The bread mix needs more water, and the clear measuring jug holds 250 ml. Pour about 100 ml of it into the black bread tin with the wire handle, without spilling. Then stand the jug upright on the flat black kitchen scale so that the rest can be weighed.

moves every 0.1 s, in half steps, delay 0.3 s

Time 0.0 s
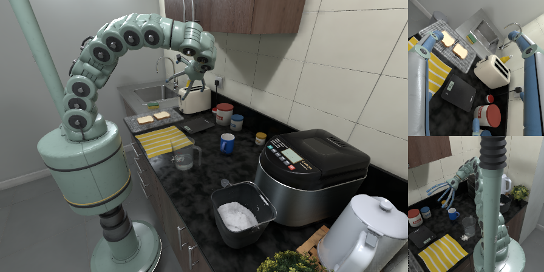C532 R476564493463551578591506540182t500400692i595469692m559581692r441581692l405469692e460506415

hold
Ri504499499l496499499
Ri515495493l485495493
Ri527491486l473491486
Ri530490483l470490483
Ri526491482l474491482
Ri518494486l482494486
Ri510497492l490497492
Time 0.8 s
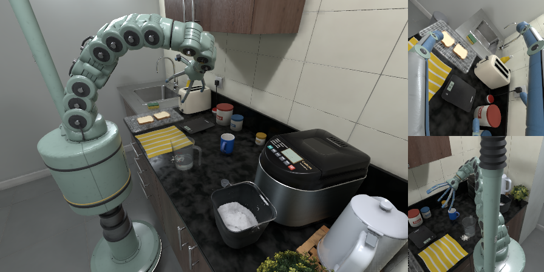C532 R475564493463551578591506540182t500400691i621461679m559581692r441581692l379461679e460506415

hold
hold
R499502494500502500500
R498504486499506498500
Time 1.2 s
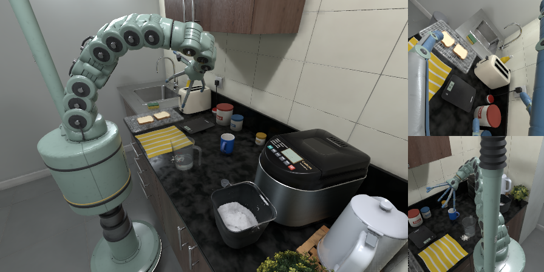C532 R475564493463551578591506540182t500400692i639455665m559581692r441581692l361455665e460506415

R495506469497512497500
R492512453493518494500
R489520435490524493500
R487530421488530492500
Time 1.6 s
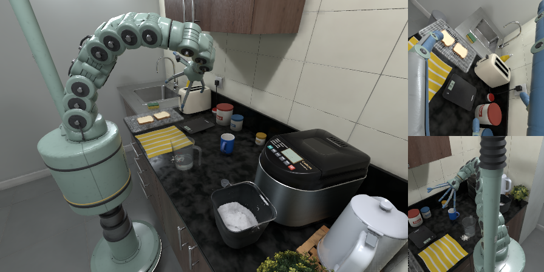C532 R475565490466552579593506536182t500400691i637455667m559581692r441581692l363455667e457504412

R486538414486532493500
R485546412484534494500
R484556415484534494500
R485566417483532497500
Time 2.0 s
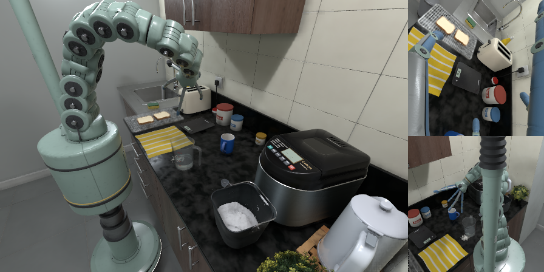C532 R474572475486558580599502515182t500400691i637456667m559581692r441581692l363455667e443499397

R487574421484532498500
R489580426484530498500
R488584433484528498500
R489590439485526500500
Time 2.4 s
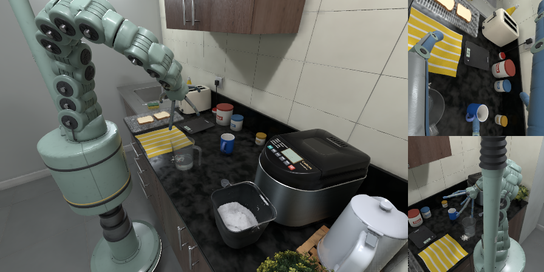C532 R473586457507566575600500490182t500400691i637456667m559581692r441581692l363455667e429500384

R491586449486524502500
R493572459487520501500
R493556475490512502500
R497536484495508502500
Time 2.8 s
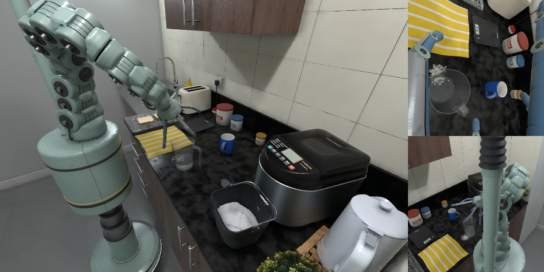C532 R472605443522572565596497471182t500400691i637456667m559581692r441581692l363455667e424508376

R500520491
R498506496498502501500
hold
hold
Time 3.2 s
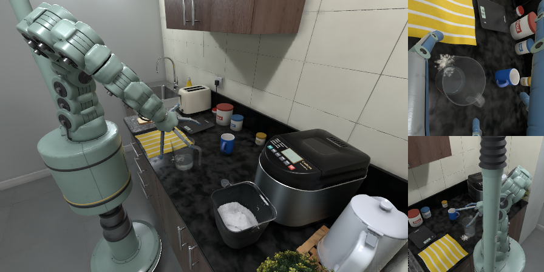C532 R471614439526575561594497465182t500400691i637456667m559581692r441581692l363455667e424513373

R499502503t500501500
R503508503t500505500m497496500r503496500
R506516504t500505500
R511532504t500504500m497496500r503496500
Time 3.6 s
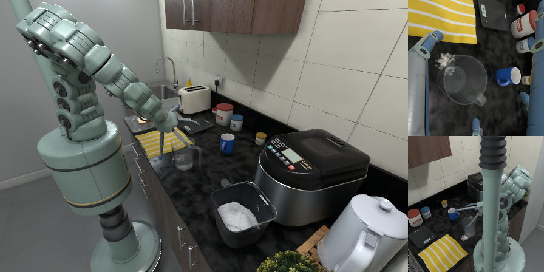C532 R471614438526575561593497464182t500400691i637456667m559581692r441581692l363455667e424513373

R511546506t500503500m498497500r503497500
R510554509497500499500t500503500m498497500r502497500
R509554509t500503500
R504552509t500501501m499498501r501498501
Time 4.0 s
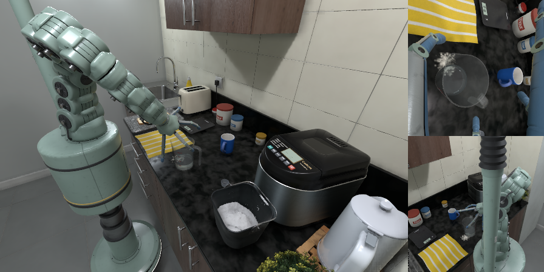C532 R473620440525575561594497465175t500406692i637456667m555576692r445576692l363455667e428519372

R505554507t500509502i498501501m494492502r506492502l502501501
R504552509500500500500t500501500i501500498m499499500r501499500l499500499
R501550508t500507501i500500499m497495501r503495501l500500499
R502538505t500495498i506498494m503505498r497505498l495498495
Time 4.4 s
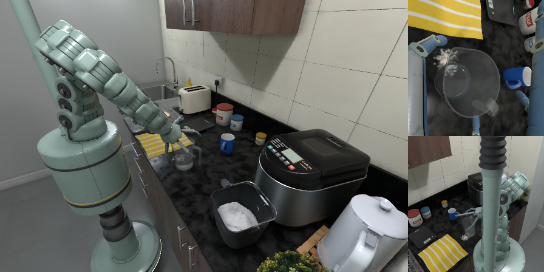C532 R474632441526575560594496465166t500410693i636456668m552572693r448572693l364456668e434530370

R503524503l495498495
R501512502
Rl497499497
Rl495498495
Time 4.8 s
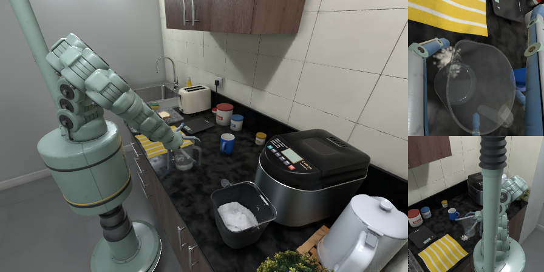C532 R475640443526575561594496465166t500410692i631457672m552572692r448572692l368457671e437539369

Ri506498494
Rt500505500m498497500r502497500
Rt500506500m497496500r503495500
Rm497496500
Rt500503500m497496500r503496500
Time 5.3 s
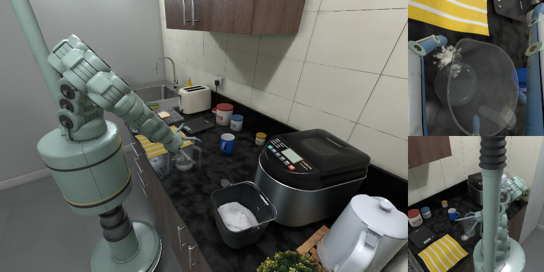C532 R475641443526576560594496465169t500409691i632457671m553573691r447573691l366456669e437539369

Rm497496500r503496500
Rt500502500m497496500r503496500
Rt500503500m497496500r503496500
Rt500504500m497496500r503495500
Rt500504500m497495500r503495500
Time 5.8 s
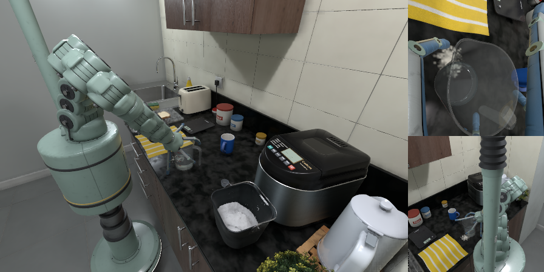C532 R475641443526576560594496465152t500416691i632457671m548566691r452566691l365456669e437539369

Rt500504500m497495500r503495500
Rt500503500m497495500r503495500
Rt500504500m497495500r503495500
Rt500504500m497495500r503495500
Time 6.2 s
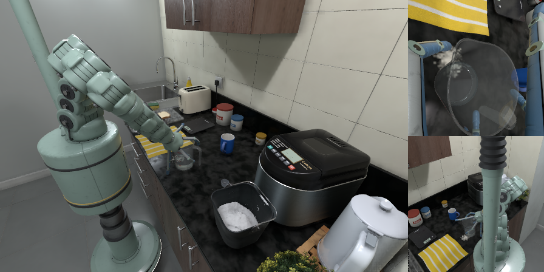C532 R475641443526576560594496465141t500421691i632457671m544561691r456560691l365456669e437539369

Rt500504500m497495500r503495500
Rt500504500m497495500r503495500
Rt500505500m497495500r503495500
Rt500505500m497495500r503495500
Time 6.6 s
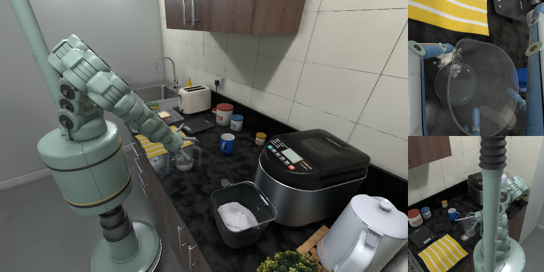C532 R475641443526576560594496465128t500426691i632457671m540555691r460555691l365456669e437539369

Rt500501500m497496500r500499500
Rm497496500
Rm497496500
Rm497496500
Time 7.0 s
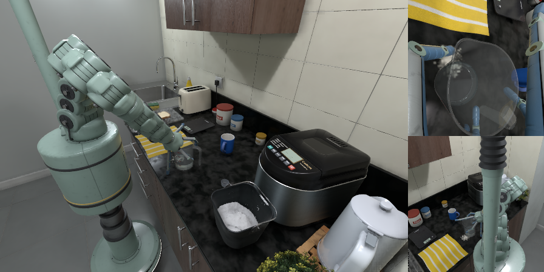C532 R475641443526576560594496465119t500429691i632457671m536550691r462552691l365456669e437539369

Rt500512500i505498495m497495500r504494500l497499497
Rt500526500i502499498m490486499r511484500l501500500
Rt500539496i497501502m483476496r518475497l505502504
R500500500t500541495i494502505m480473495r520472496l508503506
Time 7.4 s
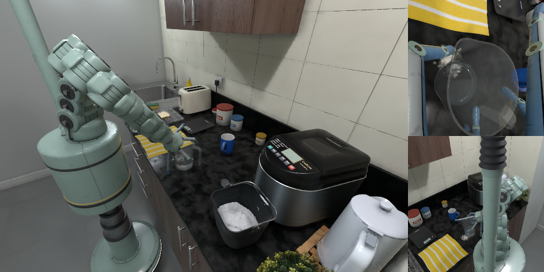C532 R475641443526576560594496465118t500428691i632457671m534547691r462552691l365456669e437539369

Ri493502505l506502505
Rt500538496i496501503l503501502
Ri498501501l501500500
hold
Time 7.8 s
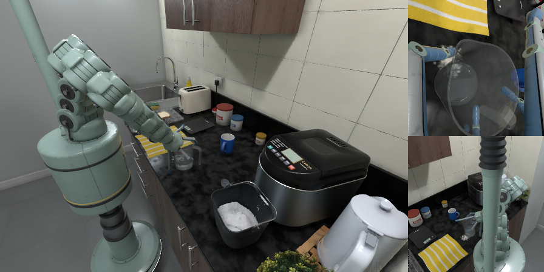C532 R475641443526576560594496465113t500432691i624460678m534547691r463551691l378460679e437539369

Rt500539496i502499499m480474495l505502503
Rm480474495l508503505
R500498500m480474495r521473496l509503505
R500490500499500498500
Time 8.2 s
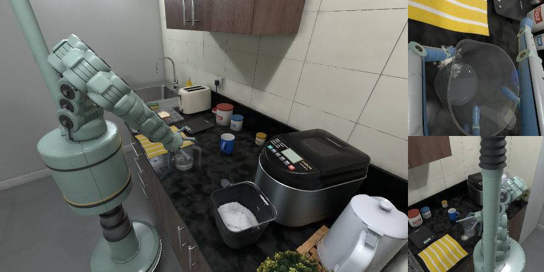C532 R475641443526576560594496465114t500432691i614463685m534547691r463551691l381461681e437539369

R499478498498500496500i498501501m480474495r521473496l505502502
R499454498m480474495r521473496l505502502
R501434493500502500500i497501502m479474495r521473496l506502503
R508422474500508500500i496501502m479475495r521473496l505502502
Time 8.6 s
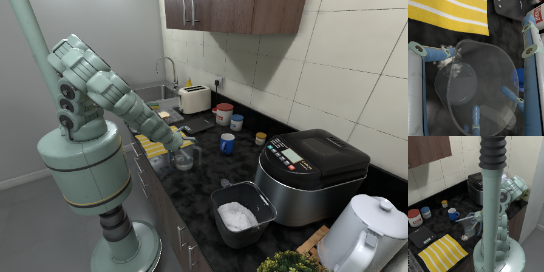C532 R475639443526576560594495465114t500432691i619461681m534547691r463551691l390464686e436537369

R514420457500516500500i496501502m479475495r521473496
R523424439502522499500m479475495r521473496
R523430433502524499500i496501502m479475495r521473496
R526434425500526500500i495502502m479475495r521474496
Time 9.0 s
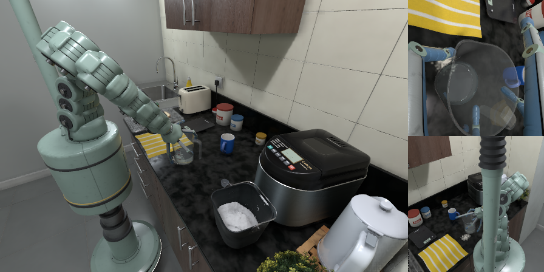C532 R476626439529576558592494461114t500432691i614463684m534547691r463551691l397467689e429522371

R527436422500526500500m479475495r522474496
R530438419500528500500i496501502m479475495r522474496
R532440414500530500500i495502502m479475495r522473496
R529442417500530500500t500537496m478475495r522473496e475456509
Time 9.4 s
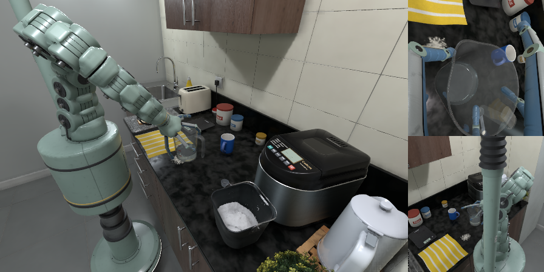C532 R482611424539576552583495445113t500432691i609465687m534547691r463551691l398467689e419509371

R530442415499532498500m478476495r522473496e479458512
R531444412499534498500m478476495r522474496
R529446413499534498500m478476495r522474496
R526452414497536499500m478477495r522474496
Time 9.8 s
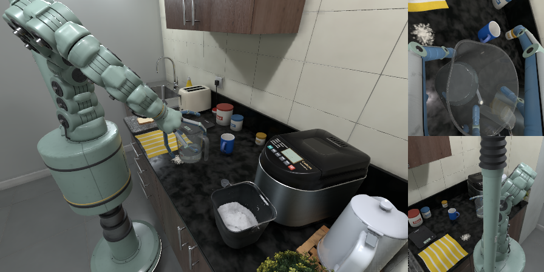C532 R489599406549576543570495428112t500433691i603467689m533546691r463551691l398467689e413500372

R526454414497538497500m478477495r523474496
R522460420497538497500t500538496m478477495r523474496
R516468427495536498500m478477495r523474496
R510478434493536499500m478477495r523474496
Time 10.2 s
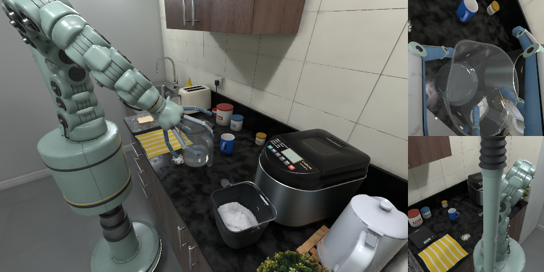C532 R496588387559576528549494413112t500433691i603467689m533546691r463551691l398467689e411493375

R508484439493538499500m478477495r523475496
R504492446492538497500m477477495r523475496
R500500452490536498500m477477495r523475496
R495508459489536500500m477478495r523475496
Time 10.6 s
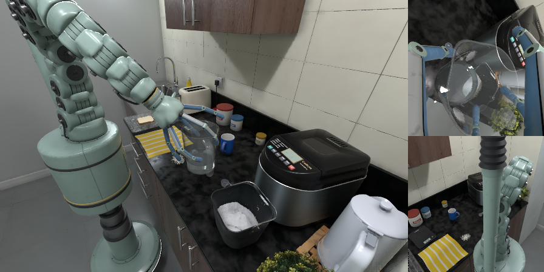C532 R500582370565576509524490403112t500433691i603467689m533546691r463551691l398467689e411490380

R493516464489536500500m477478495r523475496
R494522466487536501500m477478495r523475496
R493526468486536504500m477478495r523475496
R500526470483534505500m477478495r523475496
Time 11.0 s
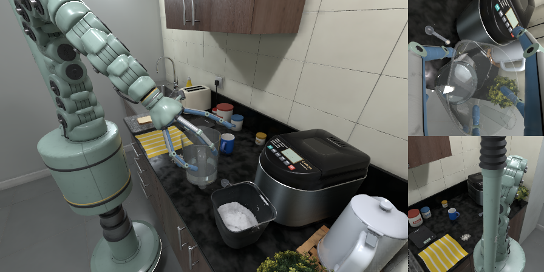C532 R500583358565575486497484401112t500433691i603467689m533546691r463551691l398467689e414489387

R506524469481530506500m477478495r523475496
R511518471481526506500m476478495r524475496
R514510476483520505500m476478495r524475496
R516508482483518505500m476479495r524475496
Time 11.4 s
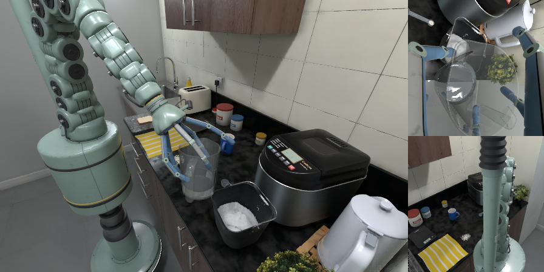C532 R499589350557573463474474407112t500433691i603467689m533546691r463551691l398467689e426493401

R515506480484514507500m476479495r524475496
R516510486485510506500m476479495r524476496
R519508489487508506500m476479495r524476496e531574550
R516508486487508506500m476479495r524476496e524568533
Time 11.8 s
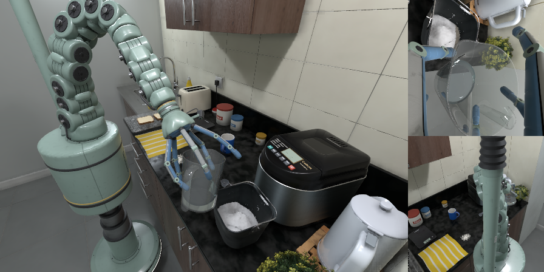C532 R501591344547570446461461416112t500433691i603467689m533546691r463550691l398467689e439506420

R516514486487508510500m476479495r524476496e524552514
R518512486485510511500m476479495r524476496e525534498
R525512487484508509500m476479495r524476496e528520490
R529508483482506508500m475479495r524476496e530516480
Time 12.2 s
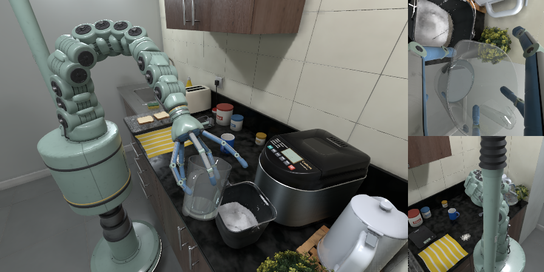C532 R505593340540566437458451423112t500432691i603467689m533546691r463550691l398467689e445520428

R538510477477508512500m475480495r524476496
R550508474474508516500m475480495r524476496
R550506474474506516500m475480495r524476496
R539502479477504512500m475480495r524476496
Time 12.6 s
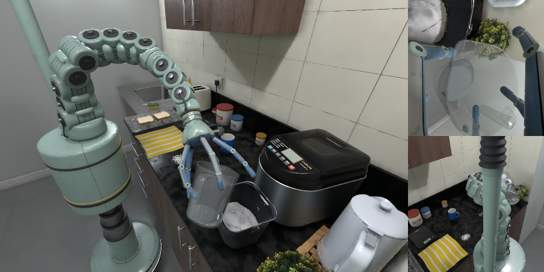C532 R509596336530561426459439433112t500432691i603467689m533546691r463550691l398467689e452526424

R526500484484502507500m475480495r524476496
R516500491491500504500m475480495r524477496
R507498495495500502500m475480495r524477496
Rm475481495r524477496
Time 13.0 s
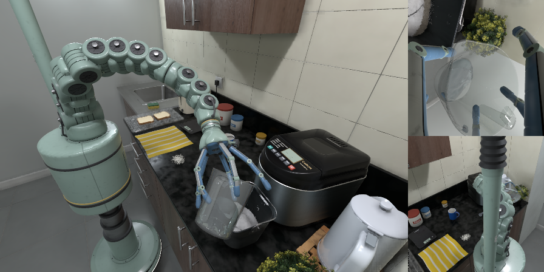C532 R518597331520550416462424446112t500432691i603467689m533545691r464550691l398467689e460533414

Rm475481495r524477496
R500498500m475481495r524477496
Rm475481495r524477496
Rm475481495r524477496
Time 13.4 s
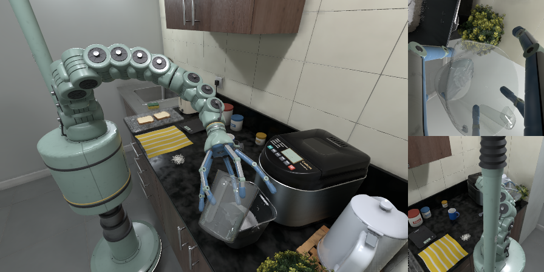C532 R519597330518548414463422449112t500432691i603467689m533545691r464550691l398467689e461535413

Rm475481495r524477496
Rm474481495r524477496
Rm474481495r524477496
Rm474481495r524477496
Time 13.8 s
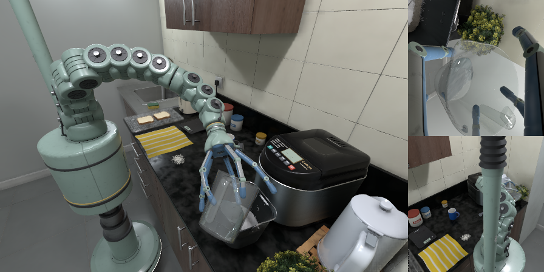C532 R519597330519548414463422449112t500432691i603467689m533545691r464550691l398467689e461535413

Rm474481495r524477496
Rm474481495r524477496
Rm474481495r524476496
Rm474481495r524476496
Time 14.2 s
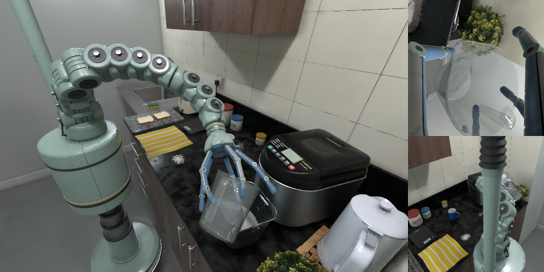C532 R519597330519548414463422449112t500432691i603467689m533545691r464550691l398467689e461535413

Rm474481495r525476495
Rm474481495r525476495
Rm474481495r525476495
Rm474481495r525476495
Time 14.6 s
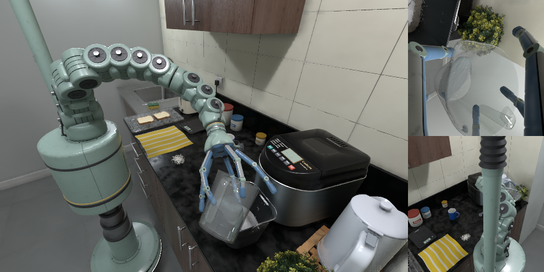C532 R519597330519548414463422449112t500432691i603467689m533545691r464550691l398467689e461535413

Rm474481495r525476495
Rm474481495r525476495
Rm474481495r525476495
Rm474481495r525476495
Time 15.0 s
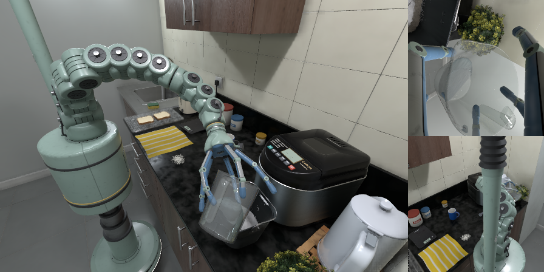C532 R519597330519548414463422449112t500432691i603467689m533545691r464550691l398467689e461535413

Rm474481495r525476495
Rm474481495r525476495
R498498501499500503500m474481495r525476495e506496504
R497500497495500504500m473481495r525476495e511502504
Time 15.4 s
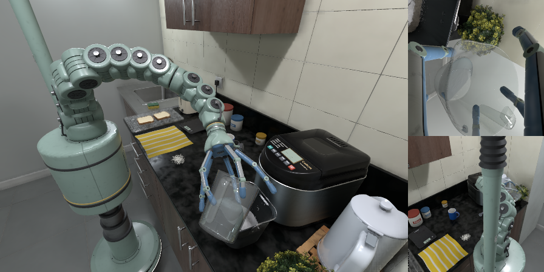C532 R519597330519548414463422449112t500432691i603467689m533545691r464550691l398467689e461535413

R497504493492502508500m473481495r525476495e512510497
R498506490488502512500m473481495r525476495e518520492
R499510492482500514500m473481495r525476495e517532495
R498516495480500515500m473481495r525476495e521538497
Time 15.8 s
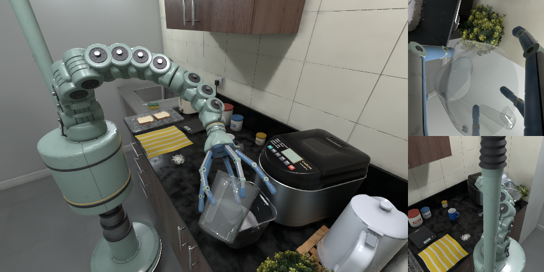C532 R519598329518547414464421450112t500432691i603467689m533545691r464550691l398467689e462535413

R500518496482500514500m473481495r525476495e523538498
R501516497484502514500m473481495r525476495e521536497
R501514502487502510500m473481495r525476495e517532499
R502508504490500507500m473482495r525476495e512524501
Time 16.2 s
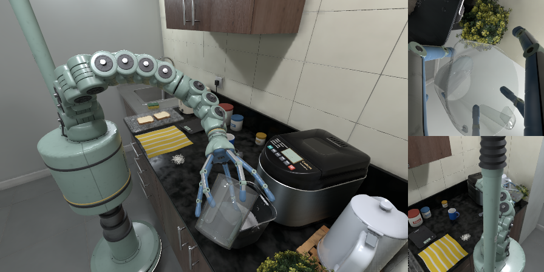C532 R518600327513538408473412460112t500432691i603467689m533545691r464550691l398467689e467542412

R499506503492500506500m473482495r525476495e509516505
R501500502493500505500m473482495r525476495
R502498504495500504500m473482495r525476495
R502496504495500504500m473482495r526476495
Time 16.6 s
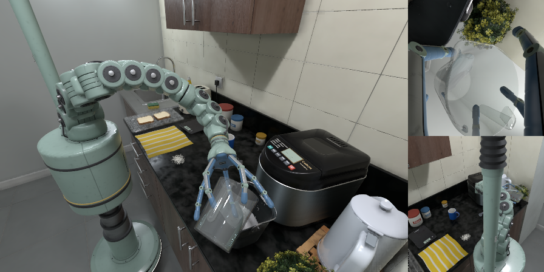C532 R518603327510530405479408468112t500432691i603467689m533545691r464550691l398467689e470548412

Rt500538496m473482495r526476495
R501496502496500502500m473482495r526476495
R501496502495500502500m473482495r526476495
Rm473482495r526476495
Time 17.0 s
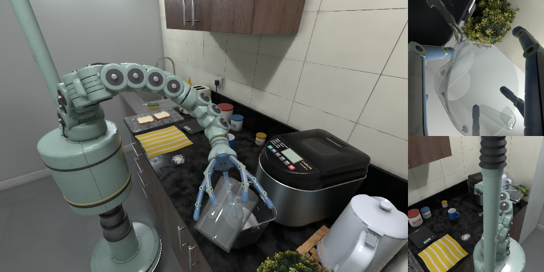C532 R519602327509527404481406471112t500432691i603467689m533545691r464550691l398467689e471549412

R501498502497500503500m473482495r526476495
Rm473482495r526476495
R501496502496500502500m473482495r526476495
R501496502496500502500m473482495r526476495
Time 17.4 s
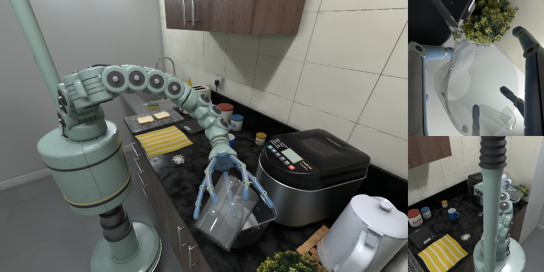C532 R519602328509525404482405473112t500432691i603467689m533545691r464550691l398467689e471550412

R501498502m473482495r526476495
R501498502499500503500m473482495r526476495
Rm473482495r526476495
R501498502498500501500m473482495r526476495
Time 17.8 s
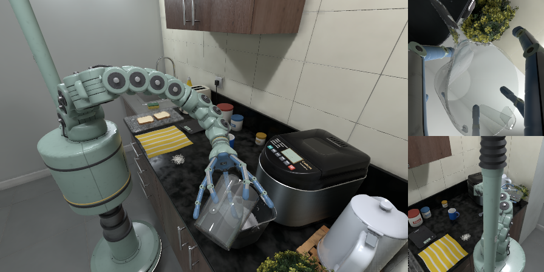C532 R519601328508524403483405475112t500432691i603467689m533545691r464550691l398467689e471552412

Rm473482495r526476495
R500498500498500501500m473482495r526476495
R500496500m473482495r526476495
R500496500498500501500m472482495r526476495
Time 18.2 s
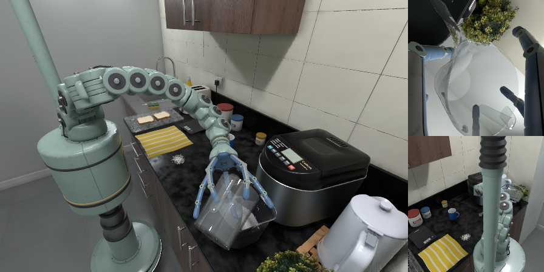C532 R519601328508523403484404476112t500432691i603467689m533545691r464550691l398467689e472552412

Rm472482495r526476495
Rm472482495r526475495
Rm472482495r526475495
Rm472482495r526475495
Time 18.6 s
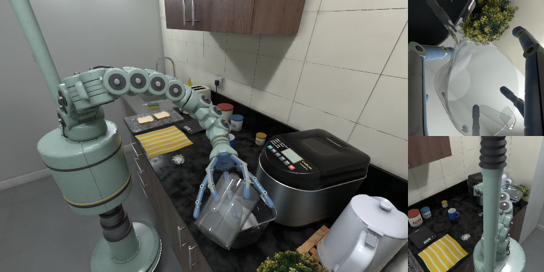C532 R519601328508522403484404477112t500432691i603467689m533545691r464550691l398467689e472552412

Rm472482495r526475495
Rm472482495r526475495
R500498500498500501500m472482495r526475495
Rm472482495r526475495
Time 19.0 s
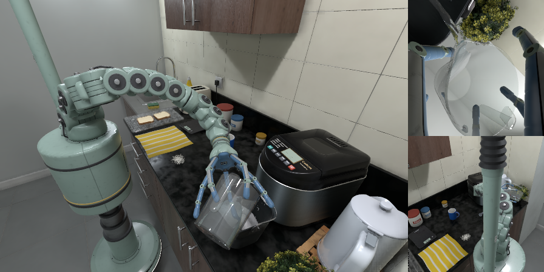C532 R519601328508522403484404477112t500432691i603467689m533545691r464550691l398467689e472552412

R500500500m472482495r526475495
R497502499504500498500m472482495r526475494
R497502497508500494500m472482495r526475494
R495498493515500489500m472482495r527475494
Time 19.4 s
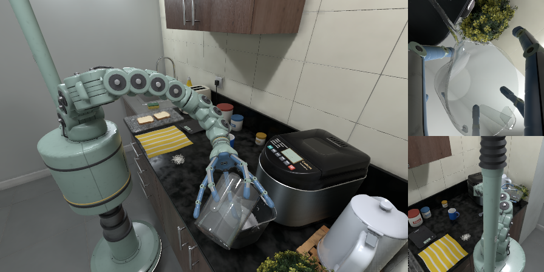C532 R519601328508522403485404477112t500432691i603467689m533545691r464550691l398467689e472553412

R493496490522500486500m472482495r526475495
R489488490525500482500m472482495r526475495
R489480490525500482500m472482495r526475495
R493474494525500482500m472482495r526475495
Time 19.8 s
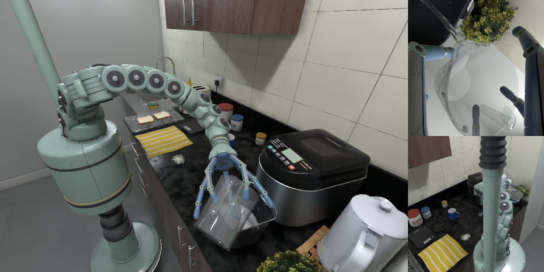C532 R519602327510529405479407470111t500432691i603467689m533545691r464550691l398467689e470546412

R496474495522500486500m472482495r527475495
R498476496515500489500m472482495r527475494
R497488499508500494500m472482495r527475494
R500494500m472482495r527475494
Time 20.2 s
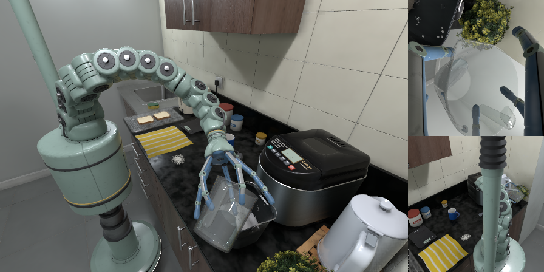C532 R517599325515544412468418453111t500432691i603467689m533545691r464550691l398467689e466532412

Rm472482495r527475494
Rm472482495r527475494
Rm472483495r527475494
Rm472483495r527475494
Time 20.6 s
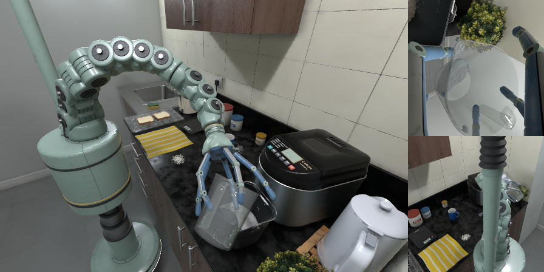C532 R517596325517549414464422449111t500432691i603467689m533545691r464550691l398467689e465529412

Rm472483495r527475494
Rm472483495r527475494
Rm472483495r527475494
Rm472483495r527475494
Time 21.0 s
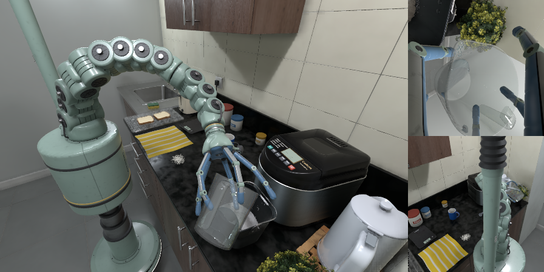C532 R517596325517549414464422449111t500432691i603467689m533545691r464550691l398467689e465529412

Rm472483495r527475494
Rm472483495r527475494
R498496505502500499500m472483495r527475494
R496492511505500496500m472483495r527475494
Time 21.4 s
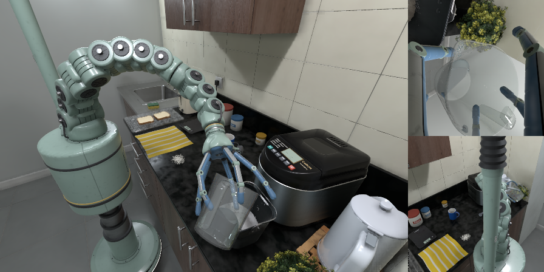C532 R517596325517549414464422449111t500432691i603467689m533545691r464550691l398467689e465529412

R494484522511500491500m472483495r527475494
R493480534518502487500m472483495r527475494
R492474545523502483500t500537496m472483495r527475494
R488468551527502482500m472483495r527475494
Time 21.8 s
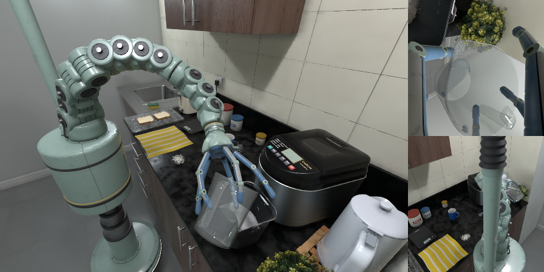C532 R517595327518550416462424447111t500432691i603467689m533545691r464550691l398467689e463525413

R487466565530500478500m472483495r527475494
R485466575530498478500m472483495r527475494
R486468587529496481500m472483495r527475494
R483468595526494484500m472483495r527475494
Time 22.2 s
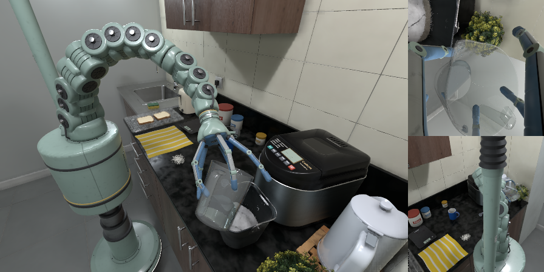C532 R515591335524560424454438436111t500432691i603467689m533545691r464550691l398467689e458515417

R483472599523492488500m472483495r527475494
R480476603519492489500m472483495r527475494
R480478603517490490500m472483495r527475494
R480480603516488493500m472483495r527475494
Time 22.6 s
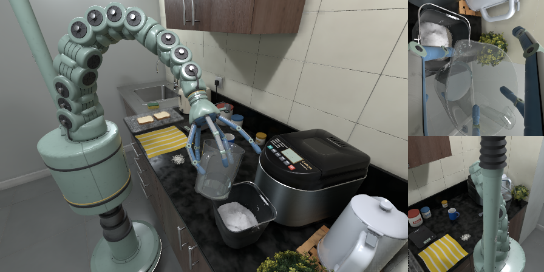C532 R512585357537571440449462423111t500432691i603467689m533545691r464550691l398467689e442499424

R483478604514486496500m472483495r527474494
R481482605512486497500m472483495r527474494
R484482608510486498500m471483495r527474494e449476527
R482482608510486498500m471483495r527474494
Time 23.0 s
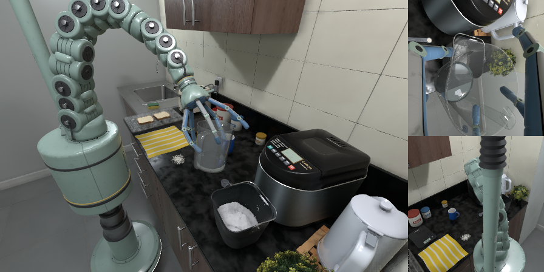C532 R508580379547574452453475415111t500432691i603467689m533545691r464550691l398467689e429492432

R482488608508484499500m471483495r527474494
R484490608508482499500m471483495r527474494
R484492608508480499500m471483495r527474494
R484496608506480499500m471483495r527474494
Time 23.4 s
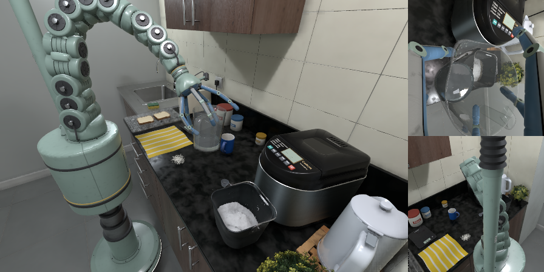C532 R505577402554576463462483409111t500432691i603467689m533545691r464550691l398467689e418488440

R487502609506478499500m471483495r527474494
R489504610506478499500m471483495r527474494
R489508608506476499500m471483495r527474494
R489512610504474500500m471483495r527474494
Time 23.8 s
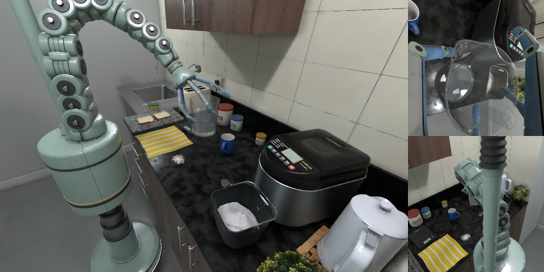C532 R501576426559576474475487404111t500432691i603467689m533545691r464550691l398467689e410488446

R489516610505474502500m471483495r528474494
R490520607505474502500m471483495r528474494e502506519
R492522604504472500500m471483495r528474494e506508519
R493524604504472500500m471483495r528474494e511512524
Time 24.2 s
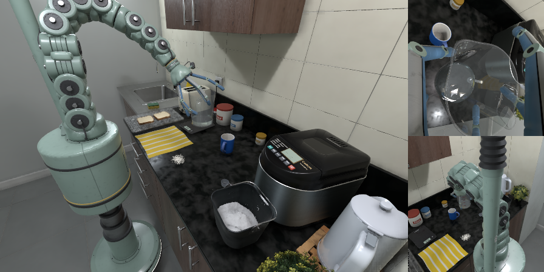C532 R499579450563576487492491401111t500432691i603467689m533545691r464550691l398467689e406489453

R494528605503472501500m471483495r528474494e514514527
R495534603503470501500m471483495r528474494
R496536600503468501500m471483495r528474494
R496538600503468501500m471483495r528474494
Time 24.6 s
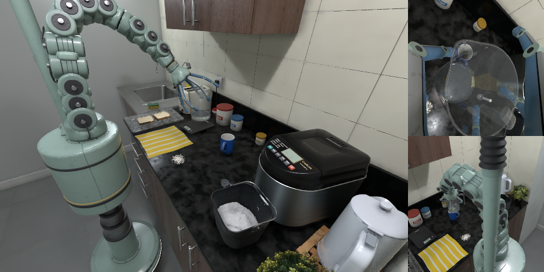C532 R497584473564577502511493401111t500432691i603467689m533545691r464550691l398467689e408492459

R496542600501468502500m471483495r528474494
R498542599500468500500m471483495r528474494
R499542597502468499500m471483495r528474494
R501542596503468501500m471483495r528474494
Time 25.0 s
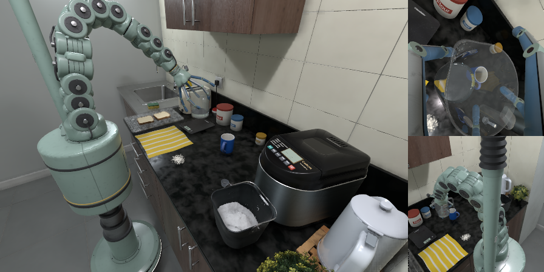C532 R496592496562577516532494406111t500432691i603467689m533545691r464550691l398467689e413497466

R499544592503468501500m471484495r528474494
R499546588500470500500m471484495r528474494
R499544588502472499500m471484495r528474494
R500546585502472499500m471484495r528474494
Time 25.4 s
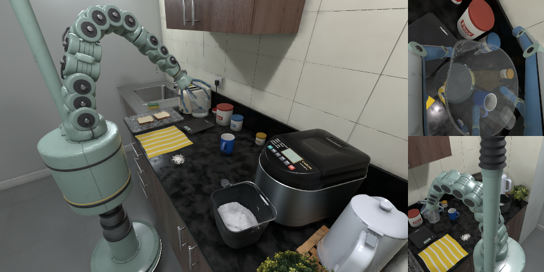C532 R495601518556577529553494415111t500432691i603467689m533545691r464550691l398467689e421505474

R501548581502472499500m471484495r528474494
R502550578502474499500m471484495r528474494
R501558567503478501500m471484495r528474494
R501560556502480499500m471484495r528474494
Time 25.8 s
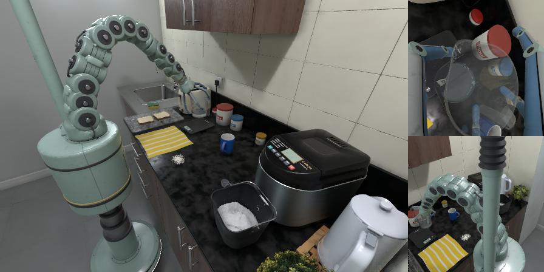C532 R494611537549577540569494427111t500432691i603467689m533545691r464550691l398467689e430514481

R500566535m471484495r528474494
R501566517500494500500m471484495r528474494
R503554501m471484495r528474494
R504534498m471484495r528474494
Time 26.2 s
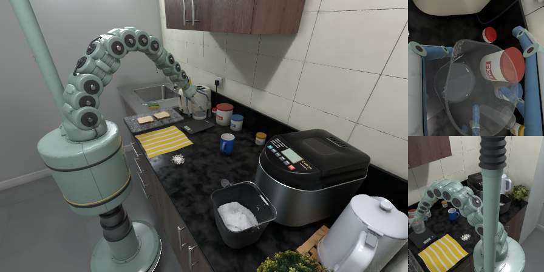C532 R493624551542577547579494439111t500432691i603467689m533545691r464550691l398467689e437526487

R502514499m471484495r528474494
R500504500502500499500m471484495r528474494
Rm471484495r528474494
R499498498m471484495r528474493
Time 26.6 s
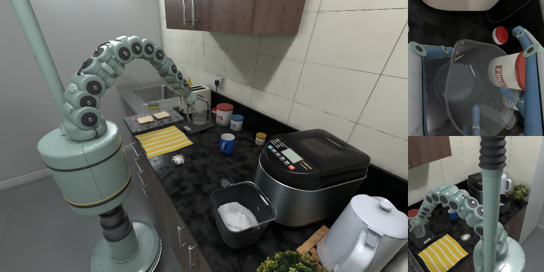C532 R493634552542577548580494440111t500432691i603467689m533545691r464550691l398467689e439533489

Rm471484495r528473493
R499502498m471484495r528473493
R498506501m471484495r528473494
R498508501497500499500m471484495r528473494
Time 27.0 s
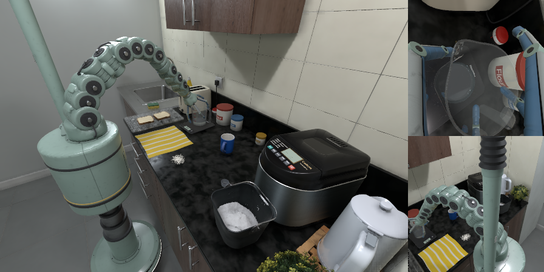C532 R493634552542577548580495440111t500432691i603467689m533545691r464550691l398467689e438533489

R500510500m471484495r528473494
R501510497500500500500m471484495r528473493
R499510498m471484495r528473493
R500498500m471484495r528473494
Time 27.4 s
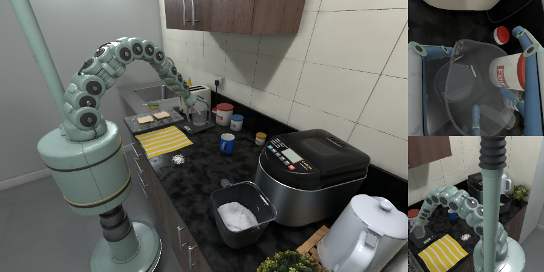C532 R493635552542577548580494440111t500432691i603467689m533545691r464550691l398467689e438534490

R498498501m470484495r528473494
Rm471484495r528473494
Rm471484495r529473494
Rm471484495r529473493
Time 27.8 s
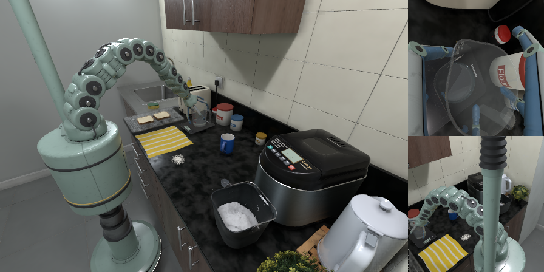C532 R493636552542577548580494440111t500432691i603467689m533545691r464550691l398467689e438535490

Rm471484495r529473493
Rt500529498m480484497r522478496
Rt500511500m491495499r509492499
R500498500t500499500m500501500r500501500
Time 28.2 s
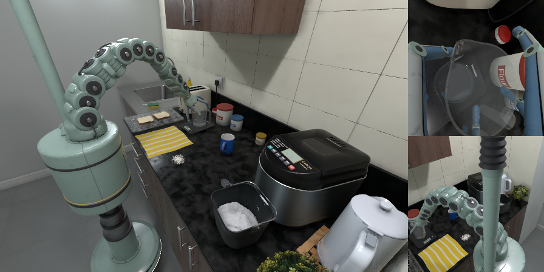C532 R493636552542577548580494440111t500432691i603467689m533545691r464550691l398467689e438535490

R499496498t500499500m501501500r499501500
Rt500499500m501501500r499501500
R497490499t500499500m501502500r499502500
R497480497t500495500i504499498m504505500r497505500l495499498
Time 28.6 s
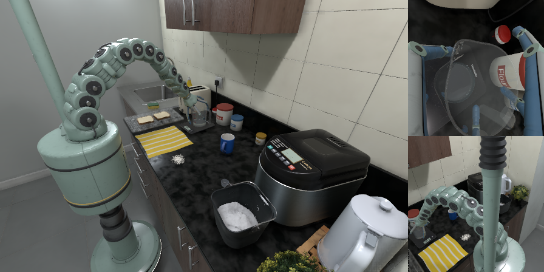C532 R493636552542577548580494440115t500430691i603467689m534546691r463551691l398467689e438534490

R496464495t500486500i518494490m511515500r491512500l482494490
R495448493t500482501i524492486m516521500r489515501l480494489
R492436492t500482501i523492485m515520500r488516500l481494488
R491430491t500486500i518494487m512516500r490514500l484495489
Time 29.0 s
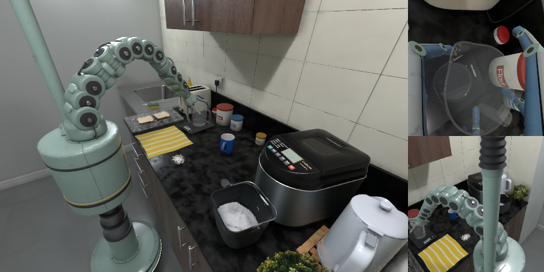C532 R493633552542577548580494440123t500426691i605466688m536550691r460555691l395466688e437531488

R487430486t500491500i511496491m509513500r491513500l486496489
R483426481i507498494l489496491
R477428473t500498500r497504500
R473426468i504499496
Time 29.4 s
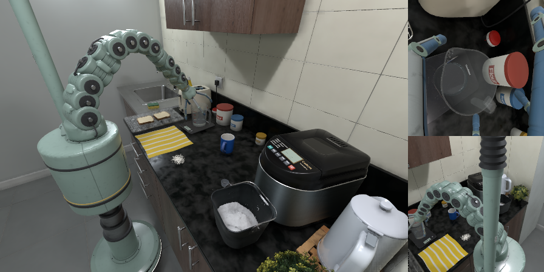C532 R491619550542577548580494440176t500403692i634456669m555575691r446575692l370458673e435519483

R470434467
R474446470i504499496
R481464478
R490476487
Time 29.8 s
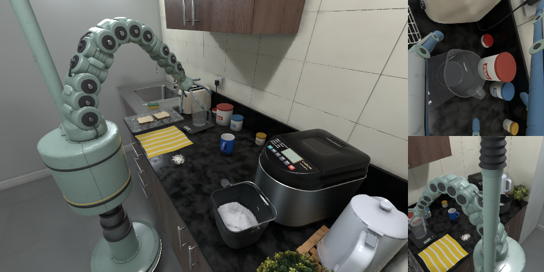C532 R486604544542577548580494440182t500400692i635456668m559581691r441581692l362455666e428507474

R493488494
hold
R501500502
hold
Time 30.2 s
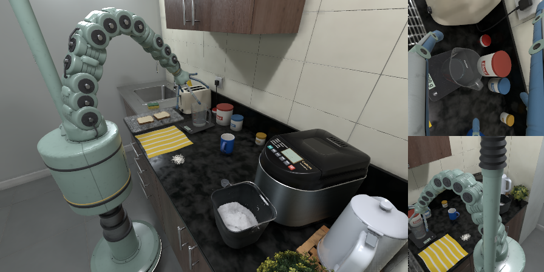C532 R482597540542577548580494440182t500400692i635456668m559581691r441581692l362455666e425502470

hold
hold
hold
hold
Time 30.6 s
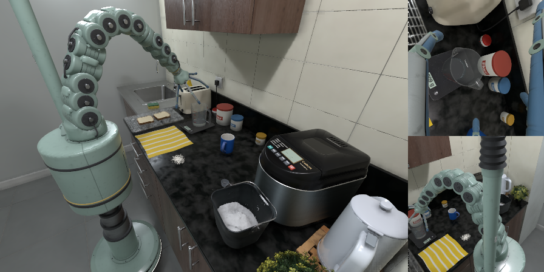C532 R482597540542577548580494440182t500400692i635456668m559581691r441581692l362455666e425502470

hold
hold
hold
hold
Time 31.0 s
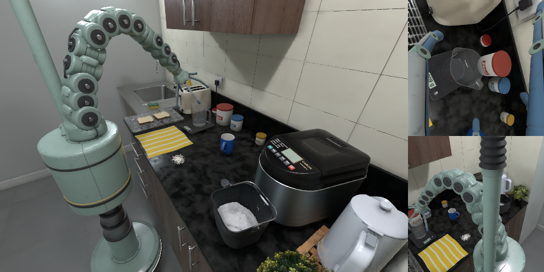C532 R482597540542577548580494440182t500400692i635456668m559581691r441581692l362455666e425502470

hold
hold
hold
hold
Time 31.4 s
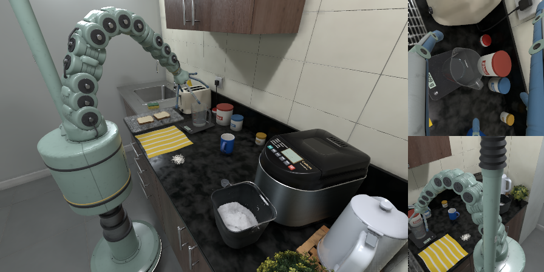C532 R482597540542577548580494440182t500400692i635456668m559581691r441581692l362455666e425502470

hold
hold
hold
hold
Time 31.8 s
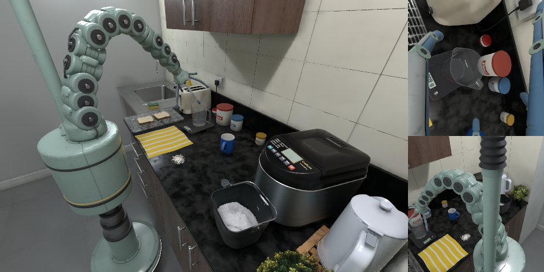C532 R482597540542577548580494440182t500400692i635456668m559581691r441581692l362455666e425502470

hold
hold
hold
hold
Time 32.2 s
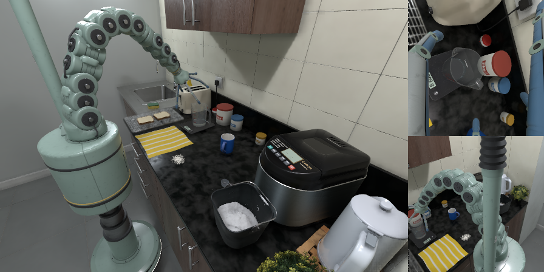C532 R482597540542577548580494440182t500400692i635456668m559581691r441581692l362455666e425502470

done
